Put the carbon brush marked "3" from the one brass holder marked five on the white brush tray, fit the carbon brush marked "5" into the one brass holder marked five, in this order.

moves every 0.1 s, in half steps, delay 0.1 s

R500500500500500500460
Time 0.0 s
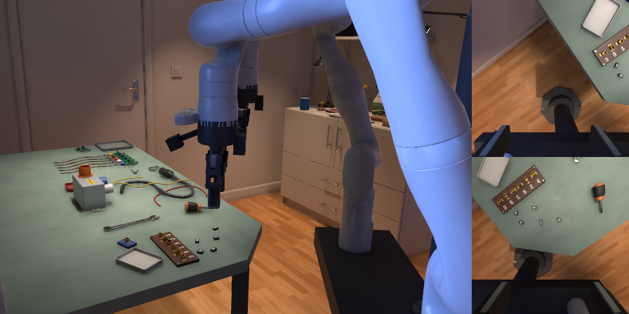C515 R505566521500600500506500600085e568482568 L493575440500600500506500600085e547483385

R495506497500504500460
R486516493500508500460
R471530487500516500500
R457544479500526500460
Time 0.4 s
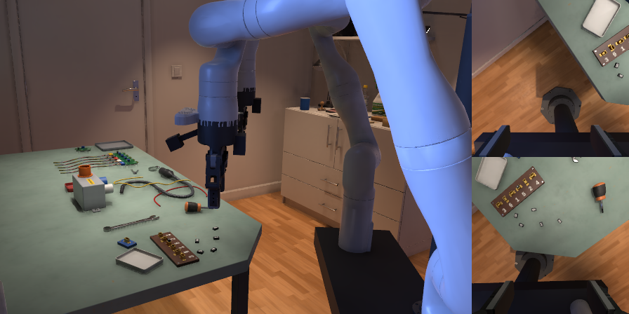C515 R503569520500600500510500599073e565482568 L493575440500600500506500600085e547483385

R444556473500532500460
R439564470500536500473
R431570468499540502500
R429574467499540502500
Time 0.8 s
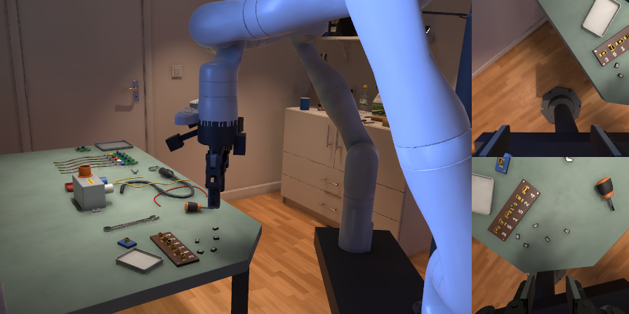C515 R490581514501600500535500594030e550488566 L493575440500600500506500600085e547483385

R427576463499542502500
R425578462501544503500
R422578463501544503500
R424578464499544502500
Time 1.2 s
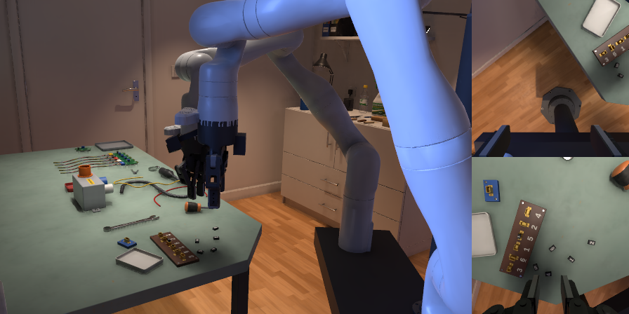C515 R474598506501600500564499577025e532498558 L493575440500600500506500600085e547483385

R433570469499540502500
R446560474501532503500
R464548483501520503500
R481540490499510502500
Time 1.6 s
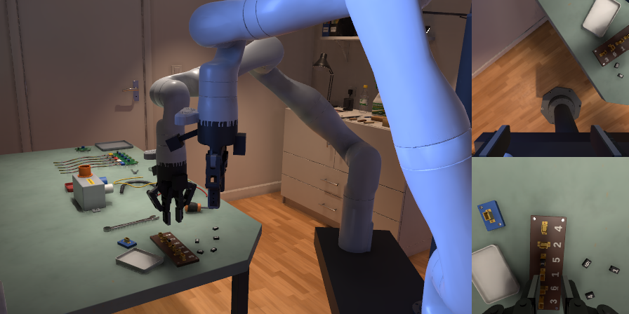C515 R461613500501600501582499557025e518509549 L493575440500600500506500600085e547483385

R490528497
R499520497
R500510500499500502500
hold
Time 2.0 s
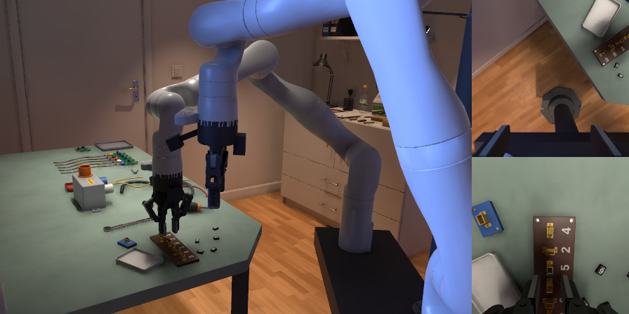C515 R459619499501600500584499555025e515513547 L493575440500600500506500600085e547483385

R499498502
hold
hold
R500504500
R500510500
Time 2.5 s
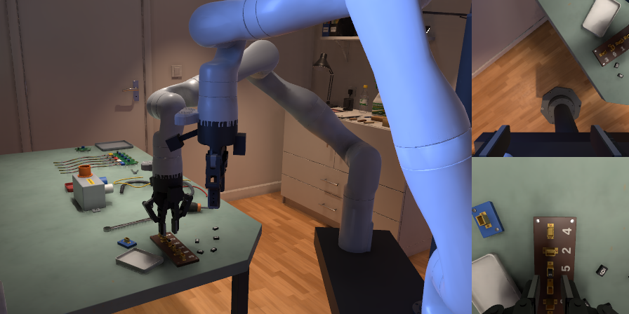C515 R459619499500600500584500555025e515513547 L493575440500600500506500600085e547483385

R500516500
R500518500
R500516500
R500512500
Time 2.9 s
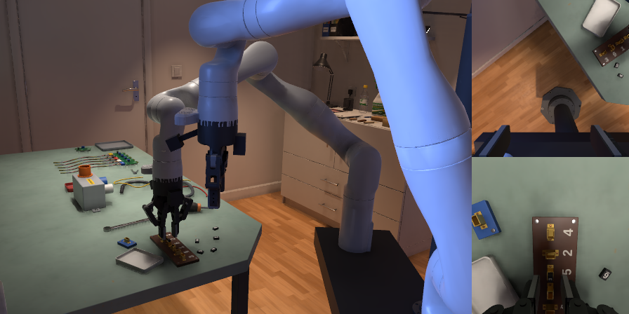C515 R459622499500600500584500555025e514514547 L493575440500600500506500600085e547483385

R500506500
hold
R500502500
R500500500500502500475
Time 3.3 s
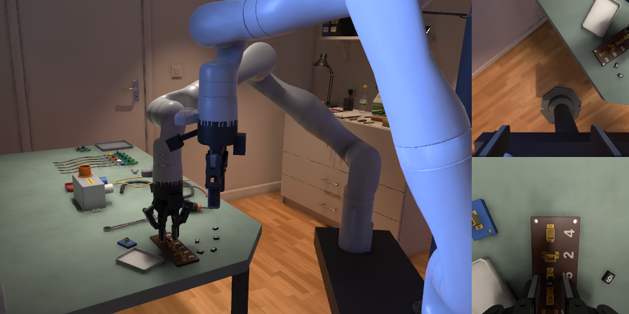C515 R459624499500600500584500555025e514514547 L493575440500600500506500600085e547483385

R500500500
hold
hold
hold
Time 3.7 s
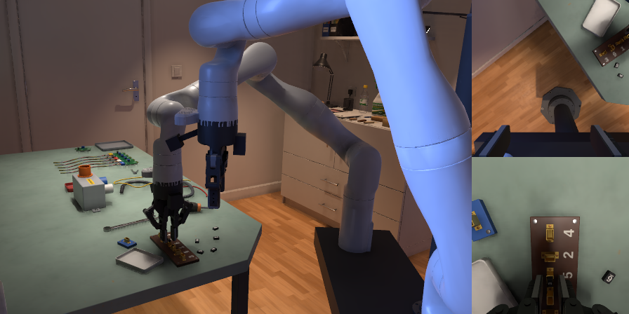C515 R459624499500600500584500554011e514514547 L493575440500600500506500600085e547483385

hold
hold
hold
R500494500
R500486500
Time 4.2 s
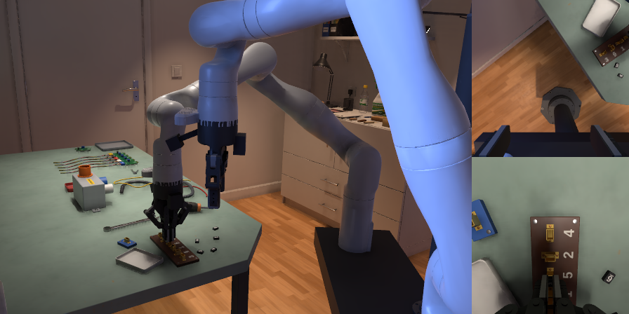C515 R459624499500600500584500554005e514514547 L493575440500600500506500600085e547483385

R500474500
R498470499
R496474495
R491486486
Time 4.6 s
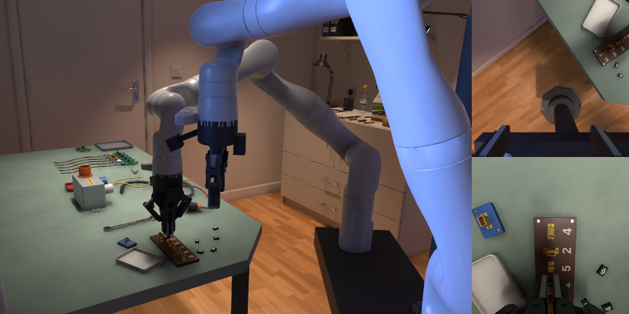C515 R459618499500600500584500554005e515512547 L493575440500600500506500600085e547483385

R478496468
R466500453
R458502444
R453502439
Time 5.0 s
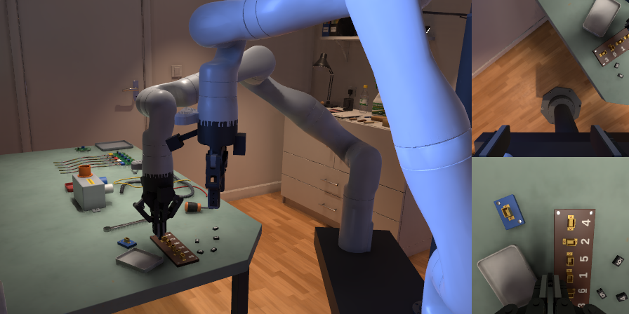C515 R453617491500600500584500554005e512516542 L493575440500600500506500600085e547483385

R458506446
R468508458
R478516473
R490522485
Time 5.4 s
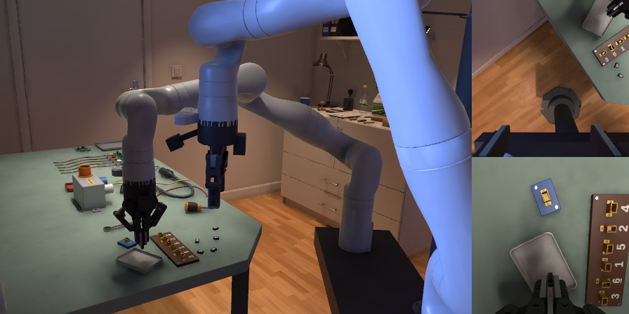C515 R445618480500600500584500554005e506527529 L493575440500600500506500600085e547483385

R495522497
R497514501
hold
R502504501
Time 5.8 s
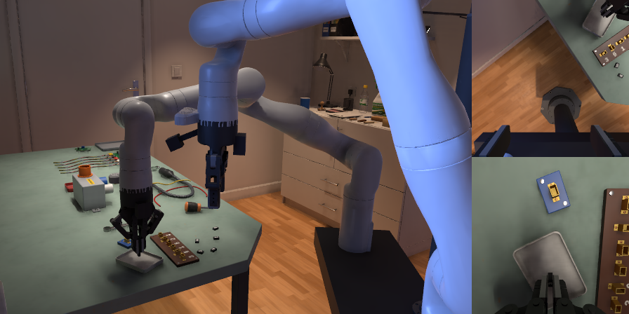C515 R444622479500600500584500554005e505530527 L493575440500600500506500600085e547483385

R500500500
hold
R500500500
R500508500500498500500
R500514500
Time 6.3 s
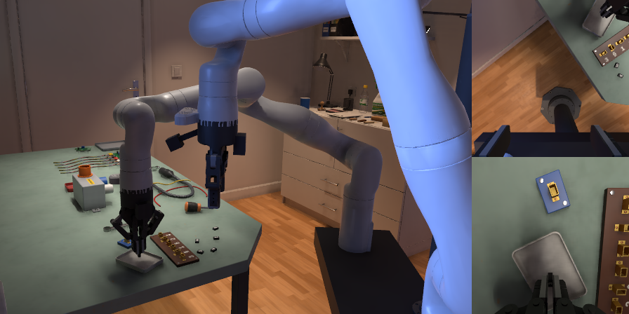C515 R444622479500600500584500554005e505530528 L493575440500600500506500600085e547483385

R499516502
R499510502500500500518
R500506500
hold
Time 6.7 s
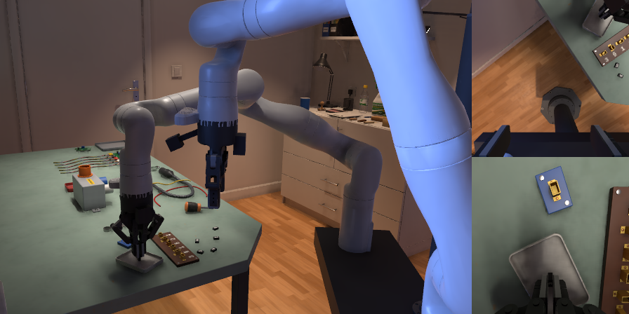C515 R444625479500600500584500555005e504531528 L493575440500600500506500600085e547483385

hold
R500500500
hold
hold
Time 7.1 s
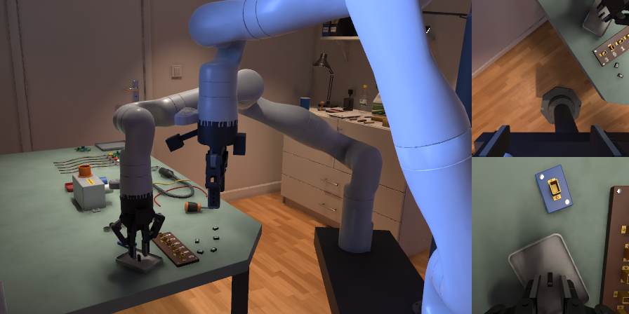C515 R444625479500600500584500555024e504531528 L493575440500600500506500600085e547483385

hold
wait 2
R500486500500500500496
R502474501
R510464503500496500500
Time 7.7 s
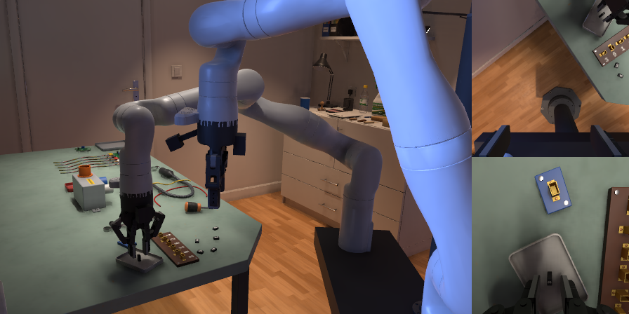C515 R444623479500600500584500555024e504531528 L493575440500600500506500600085e547483385

R523468508500490500500
R539478516500480500500e519458537
R555490520500472500500e522454548
R571500524500468500500
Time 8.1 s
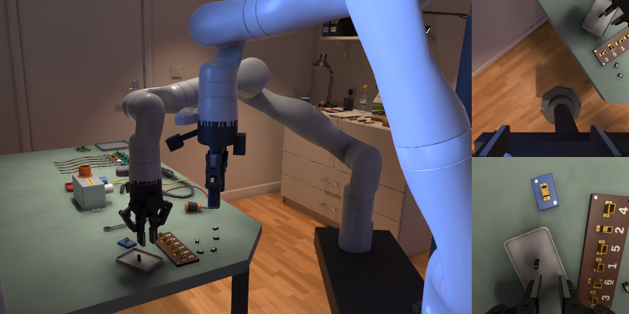C515 R451618482500600500577500564020e508524532 L493575440500600500506500600085e547483385

R579498526500464500500
R585498532498460499500
R589502533499458497500
R581504531501462498500
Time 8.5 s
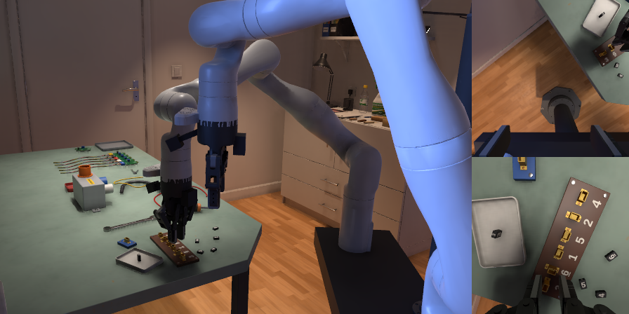C515 R468618488499600500556500583020e515513543 L493575440500600500506500600085e547483385

R567510522500468500500
R542522515500480500500
R519530508499492497500
R505528503
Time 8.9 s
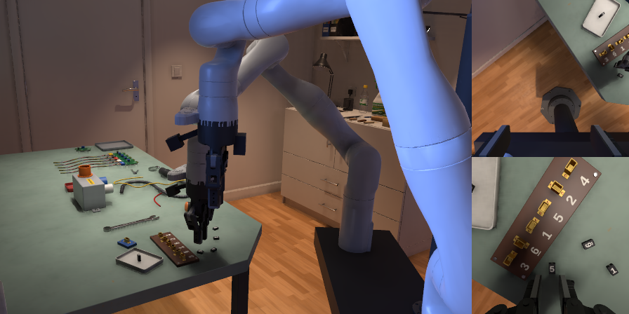C515 R481621492499600500538500593020e521506550 L493575440500600500506500600085e547483385

R501520503
R501512498500500500500
hold
hold
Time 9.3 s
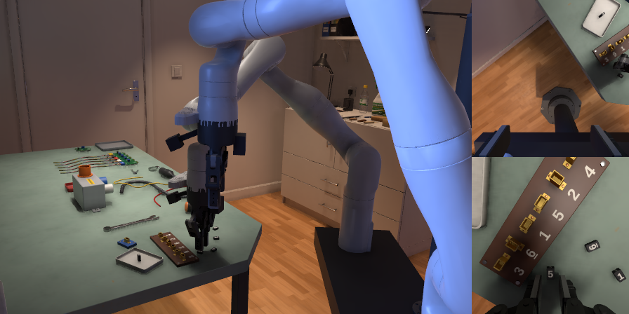C515 R481625493500600500538500593020e520508551 L493575440500600500506500600085e547483385

hold
R499508502500502500500
R499516502500504500500
R500518500
R499512497
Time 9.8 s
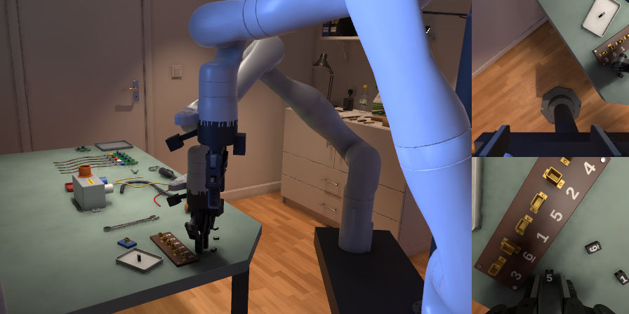C515 R481627493500600500539500592020e519508550 L493575440500600500506500600085e547483385

hold
hold
R500500500
R500500500500500500480
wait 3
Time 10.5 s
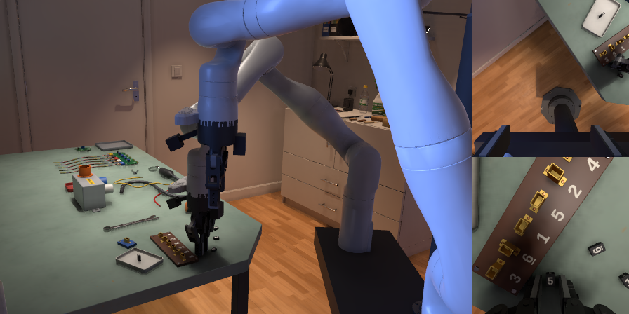C515 R481628493500600500539500592020e518509550 L493575440500600500506500600085e547483385

hold
hold
hold
hold
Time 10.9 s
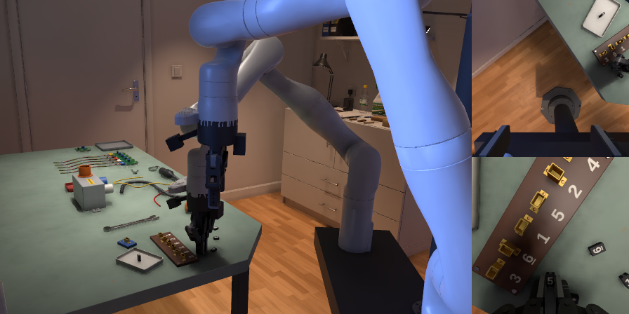C515 R481628493500600500539500592009e518509550 L493575440500600500506500600085e547483385

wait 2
R499498502500508500500
R499496502500518500500
R499496502500532500500
R500498504500546500500
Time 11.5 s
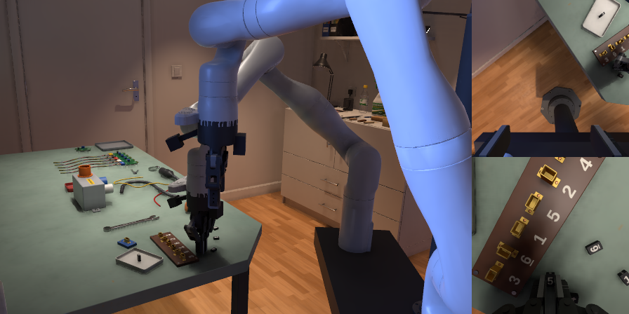C515 R481628493500600500545500589009e519509549 L493575440500600500506500600085e547483385

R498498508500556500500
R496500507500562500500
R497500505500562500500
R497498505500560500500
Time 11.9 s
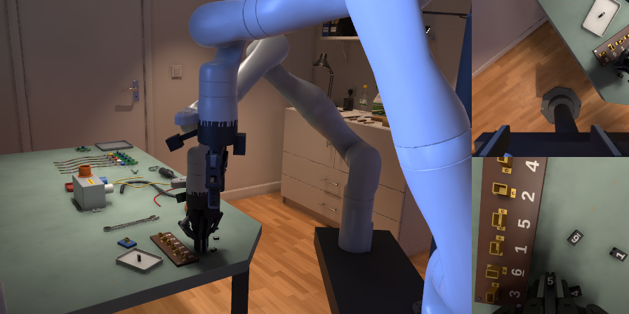C515 R480628494500600500577500563009e521506546 L493575440500600500506500600085e547483385

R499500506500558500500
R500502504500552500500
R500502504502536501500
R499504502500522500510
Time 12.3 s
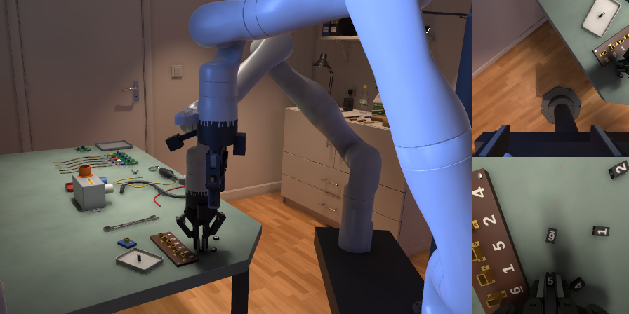C515 R480628495500600500597500524010e524504543 L493575440500600500506500600085e547483385

R500504500500512500500
R499502502
hold
hold
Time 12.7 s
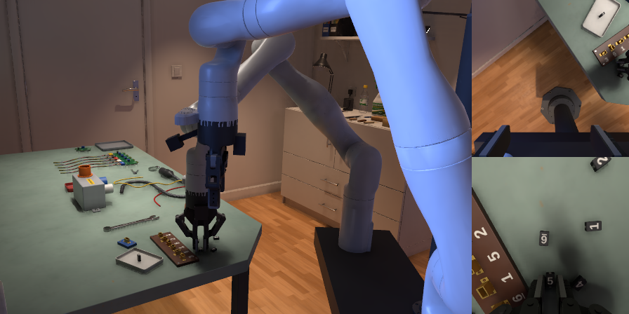C515 R480628496500600500599500513019e525503542 L493575440500600500506500600085e547483385

hold
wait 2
R500500500494500499504
R499498502488500498500
R499498506477500497500
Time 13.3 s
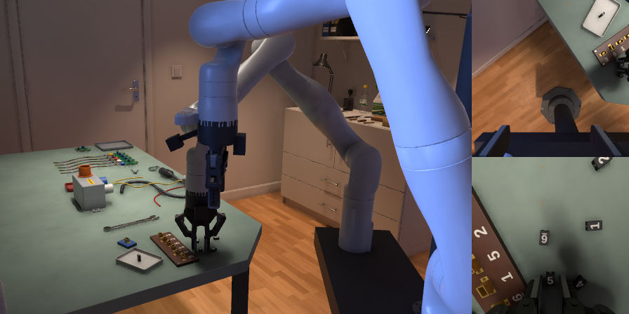C515 R480628495500600498599500514020e525503543 L493575440500600500506500600085e547483385

R500498504466500496500
R500498509460500495500
R501496507456500493500
R498496508454500494500
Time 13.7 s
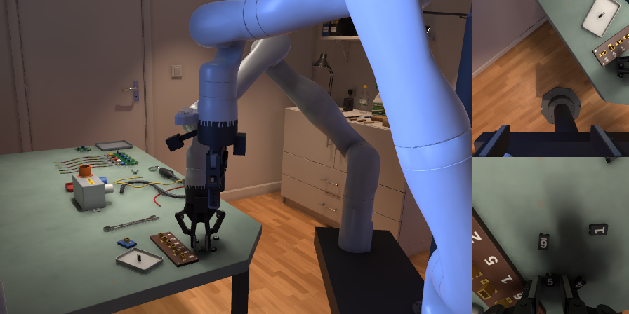C515 R480628497503597477599500514024e524505560 L493575440500600500506500600085e547483385

R498498508449500493500
R499496506447500492500
R498496508446500492500
R497498505449500493500
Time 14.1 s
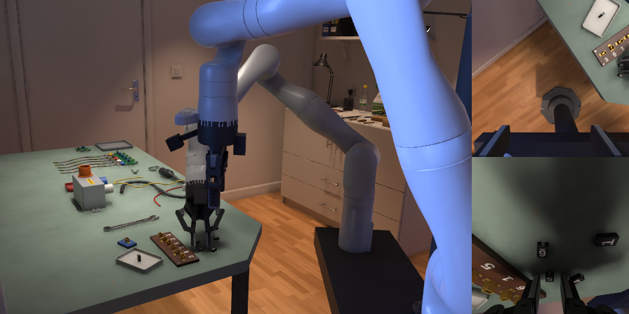C515 R480627498508583444599500514024e521519589 L493575440500600500506500600085e547483385

R499500506456502493500
R499498502467500494500
R498498504479500498500
hold
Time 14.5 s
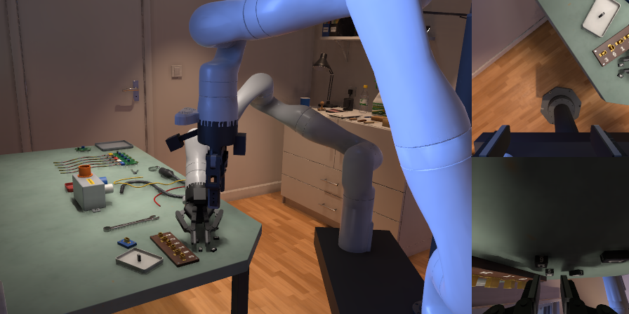C515 R480627499511561422599500514024e521542611 L493575440500600500506500600085e547483385

hold
hold
hold
R500502500
R499506502
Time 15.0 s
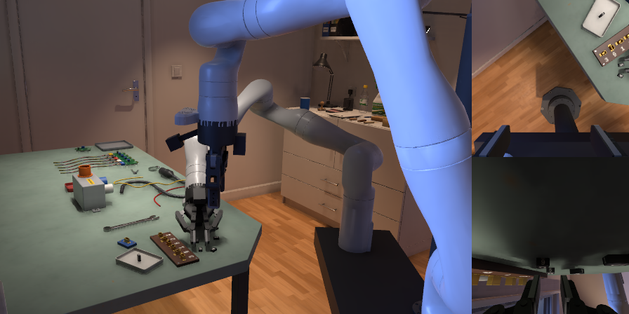C515 R479627499511558419599500514024e521545613 L493575440500600500506500600085e547483385

R499508502498502499500
R500510500
R502508501
R500506500
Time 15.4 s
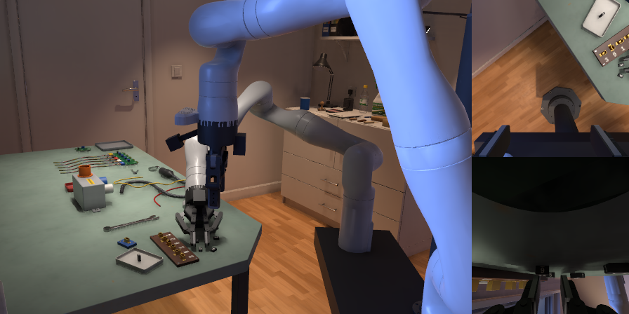C515 R479628500511557419599500513024e521547614 L493575440500600500506500600085e547483385

hold
R500500500
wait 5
R500500500500500500476
hold
hold
hold
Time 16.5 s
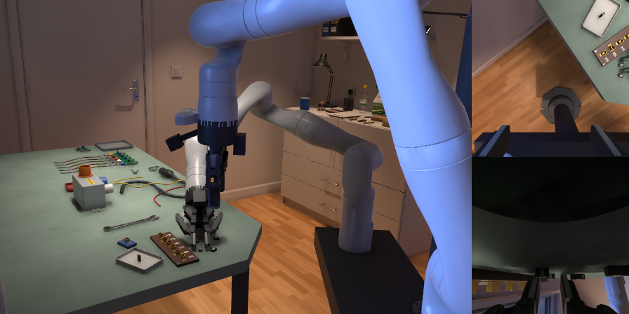C515 R479628500511557419599500513024e521547614 L493575440500600500506500600085e547483385

hold
hold
hold
hold
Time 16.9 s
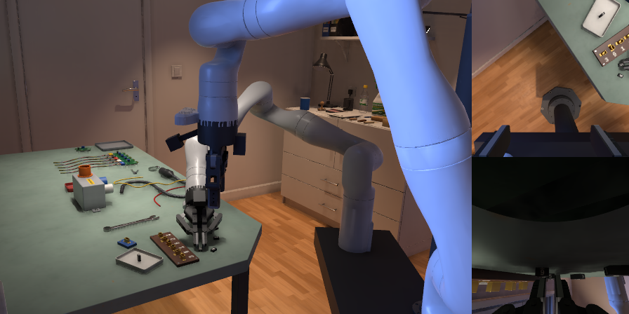C515 R479628500510557418599500513009e521547614 L493575440500600500506500600085e547483385

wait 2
R500490500
R500476500
R499460502503498499500
R497454501504496500500
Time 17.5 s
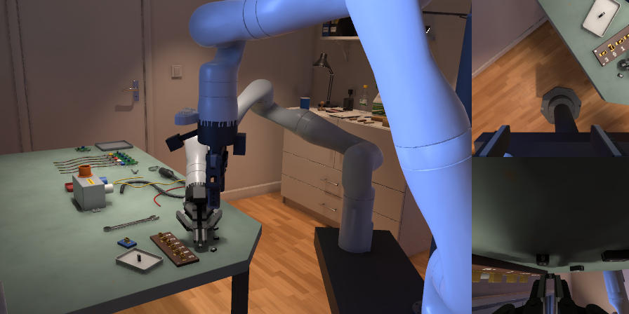C515 R479625500511557419599500513009e522545614 L493575440500600500506500600085e547483385

R494464499510486503500
R492480498519476503500
R488492498527466505500
R484496496531458510500
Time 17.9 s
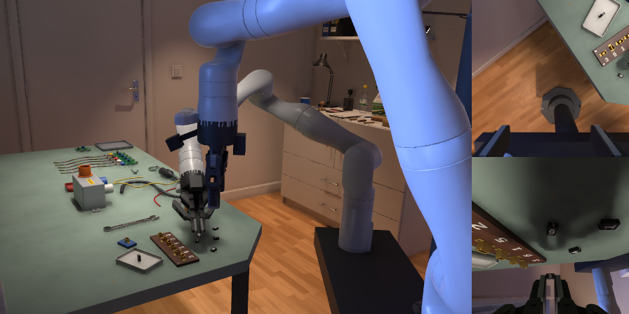C515 R478618500519565427597500525009e520537607 L493575440500600500506500600085e547483385

R482498495534452513500
R482498495535450516500
R481500497534450521500
R484500496533452524500
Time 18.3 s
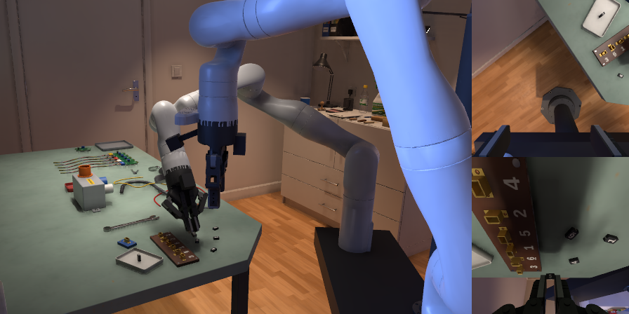C515 R474617499532583454582500557009e510531584 L493575440500600500506500600085e547483385

R484500496529452527500
R483500498527450530500
R485500499523450533500
R488498498521450534500
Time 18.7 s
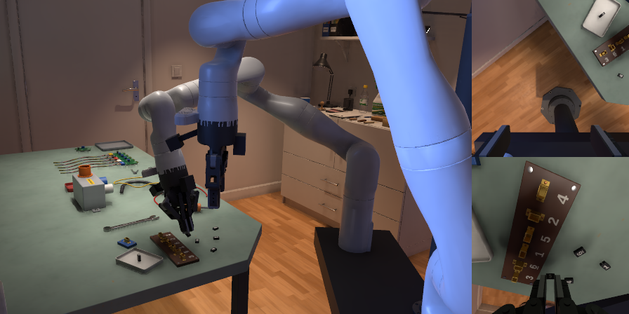C515 R471617499525595483556501583009e508525566 L493575440500600500506500600085e547483385

R487500500517450536500
R487502500514452537500
R487500502509452539500
R488500501506452540500
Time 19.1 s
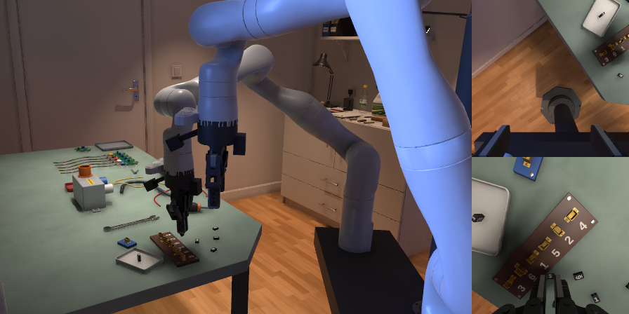C515 R468617499501600499521500598009e513517558 L493575440500600500506500600085e547483385

R488498505502454539500
R488500505498454538500e541466538
R488500505496456534500
R489500503492458532500
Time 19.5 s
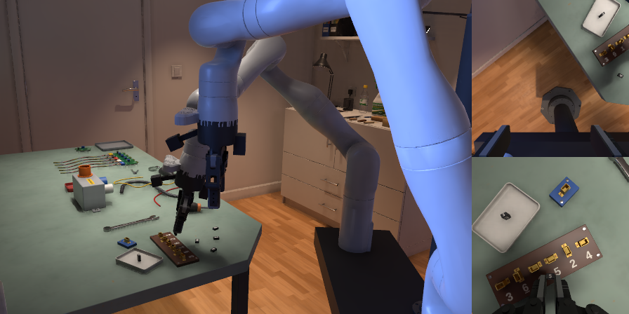C515 R465617499473596496486500599009e521507563 L493575440500600500506500600085e547483385

R491500504490460531500
R492502507489462528500
R493502505488466523500
R493504505487470520500
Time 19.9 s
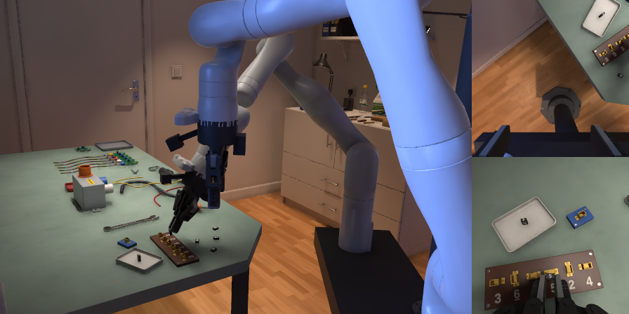C515 R463617500456588480458499591009e529503571 L493575440500600500506500600085e547483385

R496510503491480513500
R499518502494488506500
R499518502
R501516503499500502500
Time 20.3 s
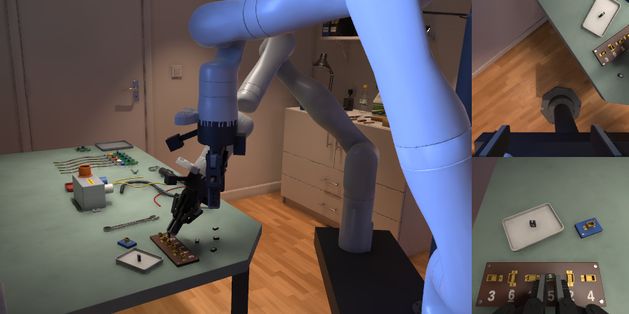C515 R462620501453583469446500584009e531503578 L493575440500600500506500600085e547483385

hold
hold
hold
hold
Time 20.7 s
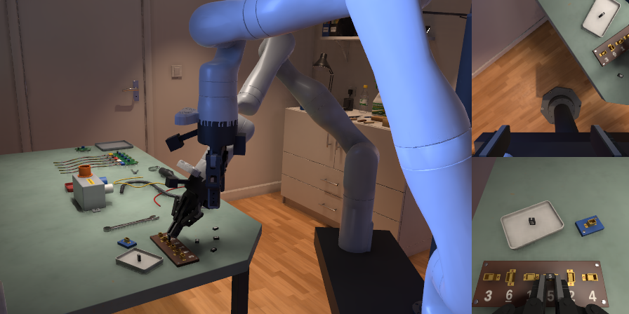C515 R462621501452582469446500584009e530504577 L493575440500600500506500600085e547483385

R497502501
R497504501
R499506502
R502506501
R502508501
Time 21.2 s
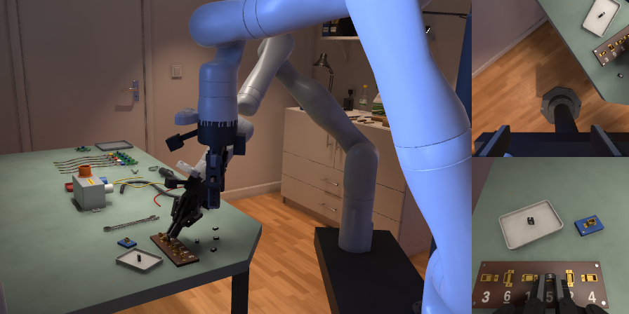C515 R462622501452582469446500584009e529504577 L493575440500600500506500600085e547483385

R500510500
R500512500
R500512500
R500508500
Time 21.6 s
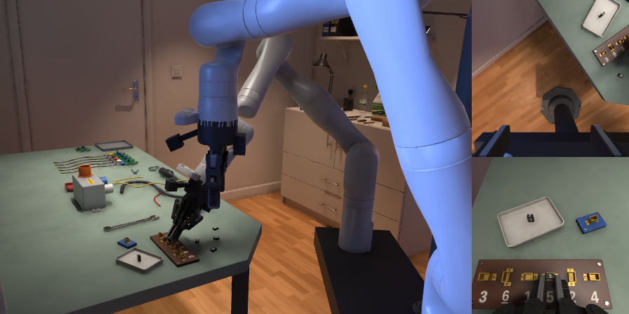C515 R462624501452582469446500584009e528505577 L493575440500600500506500600085e547483385

hold
hold
R499500502500500500510
hold
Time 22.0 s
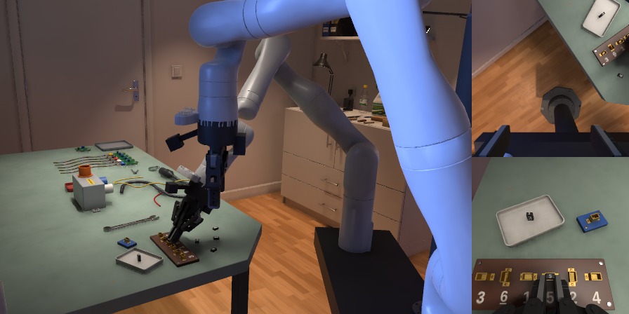C515 R462625501452582469446500584009e527506577 L493575440500600500506500600085e547483385

hold
R500500500
R501498498
R501490498
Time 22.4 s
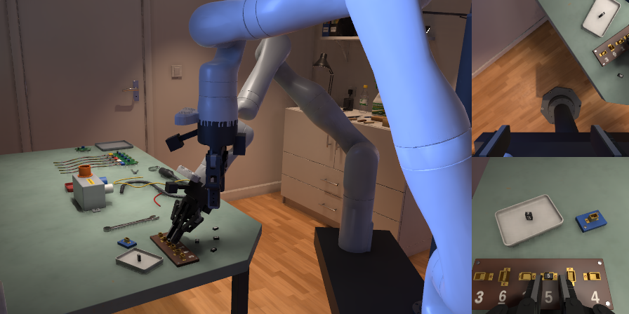C515 R462625501452582469446500584019e527506577 L493575440500600500506500600085e547483385

R501478498500500500540
R505466503500500500540
R511456508500500500540
R523442517500500500540
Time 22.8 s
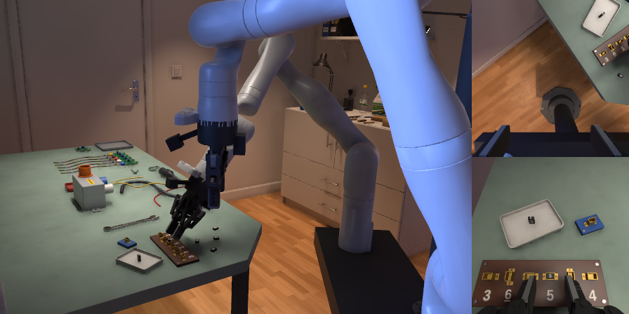C515 R462621501452582469446500584040e531503577 L493575440500600500506500600085e547483385

R530438520501500498531
R526450519
R519468510498498499500
R511486506
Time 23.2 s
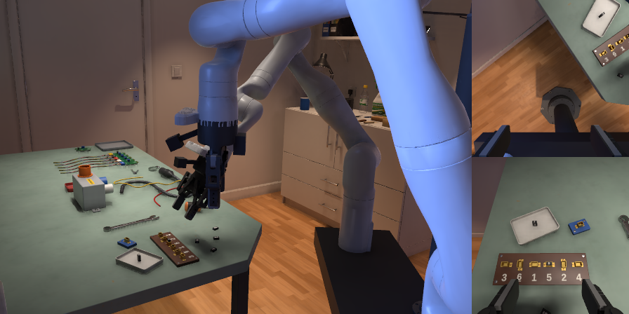C515 R468608505452582470446500584077e543496582 L493575440500600500506500600085e547483385

hold
hold
hold
R500500500
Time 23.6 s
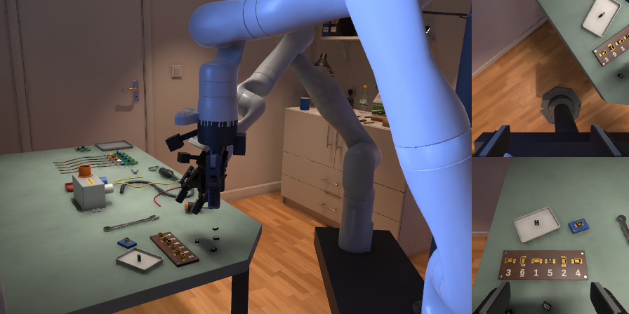C515 R469606506452582469445500584085e545496584 L493575440500600500506500600085e547483385

hold
hold
hold
hold
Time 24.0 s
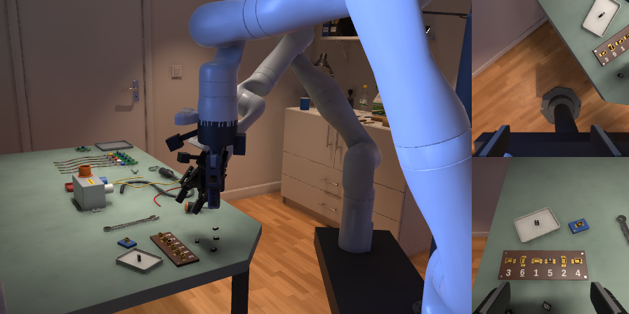C515 R469606506452582469445500584085e545496584 L493575440500600500506500600085e547483385

hold
hold
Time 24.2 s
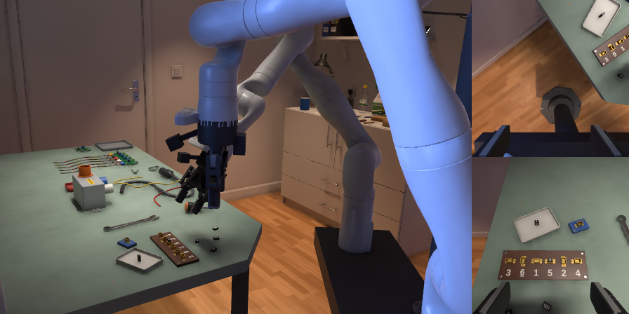C515 R469606506452582469445500584085e545496584 L493575440500600500506500600085e547483385

hold
hold
hold
hold
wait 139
done
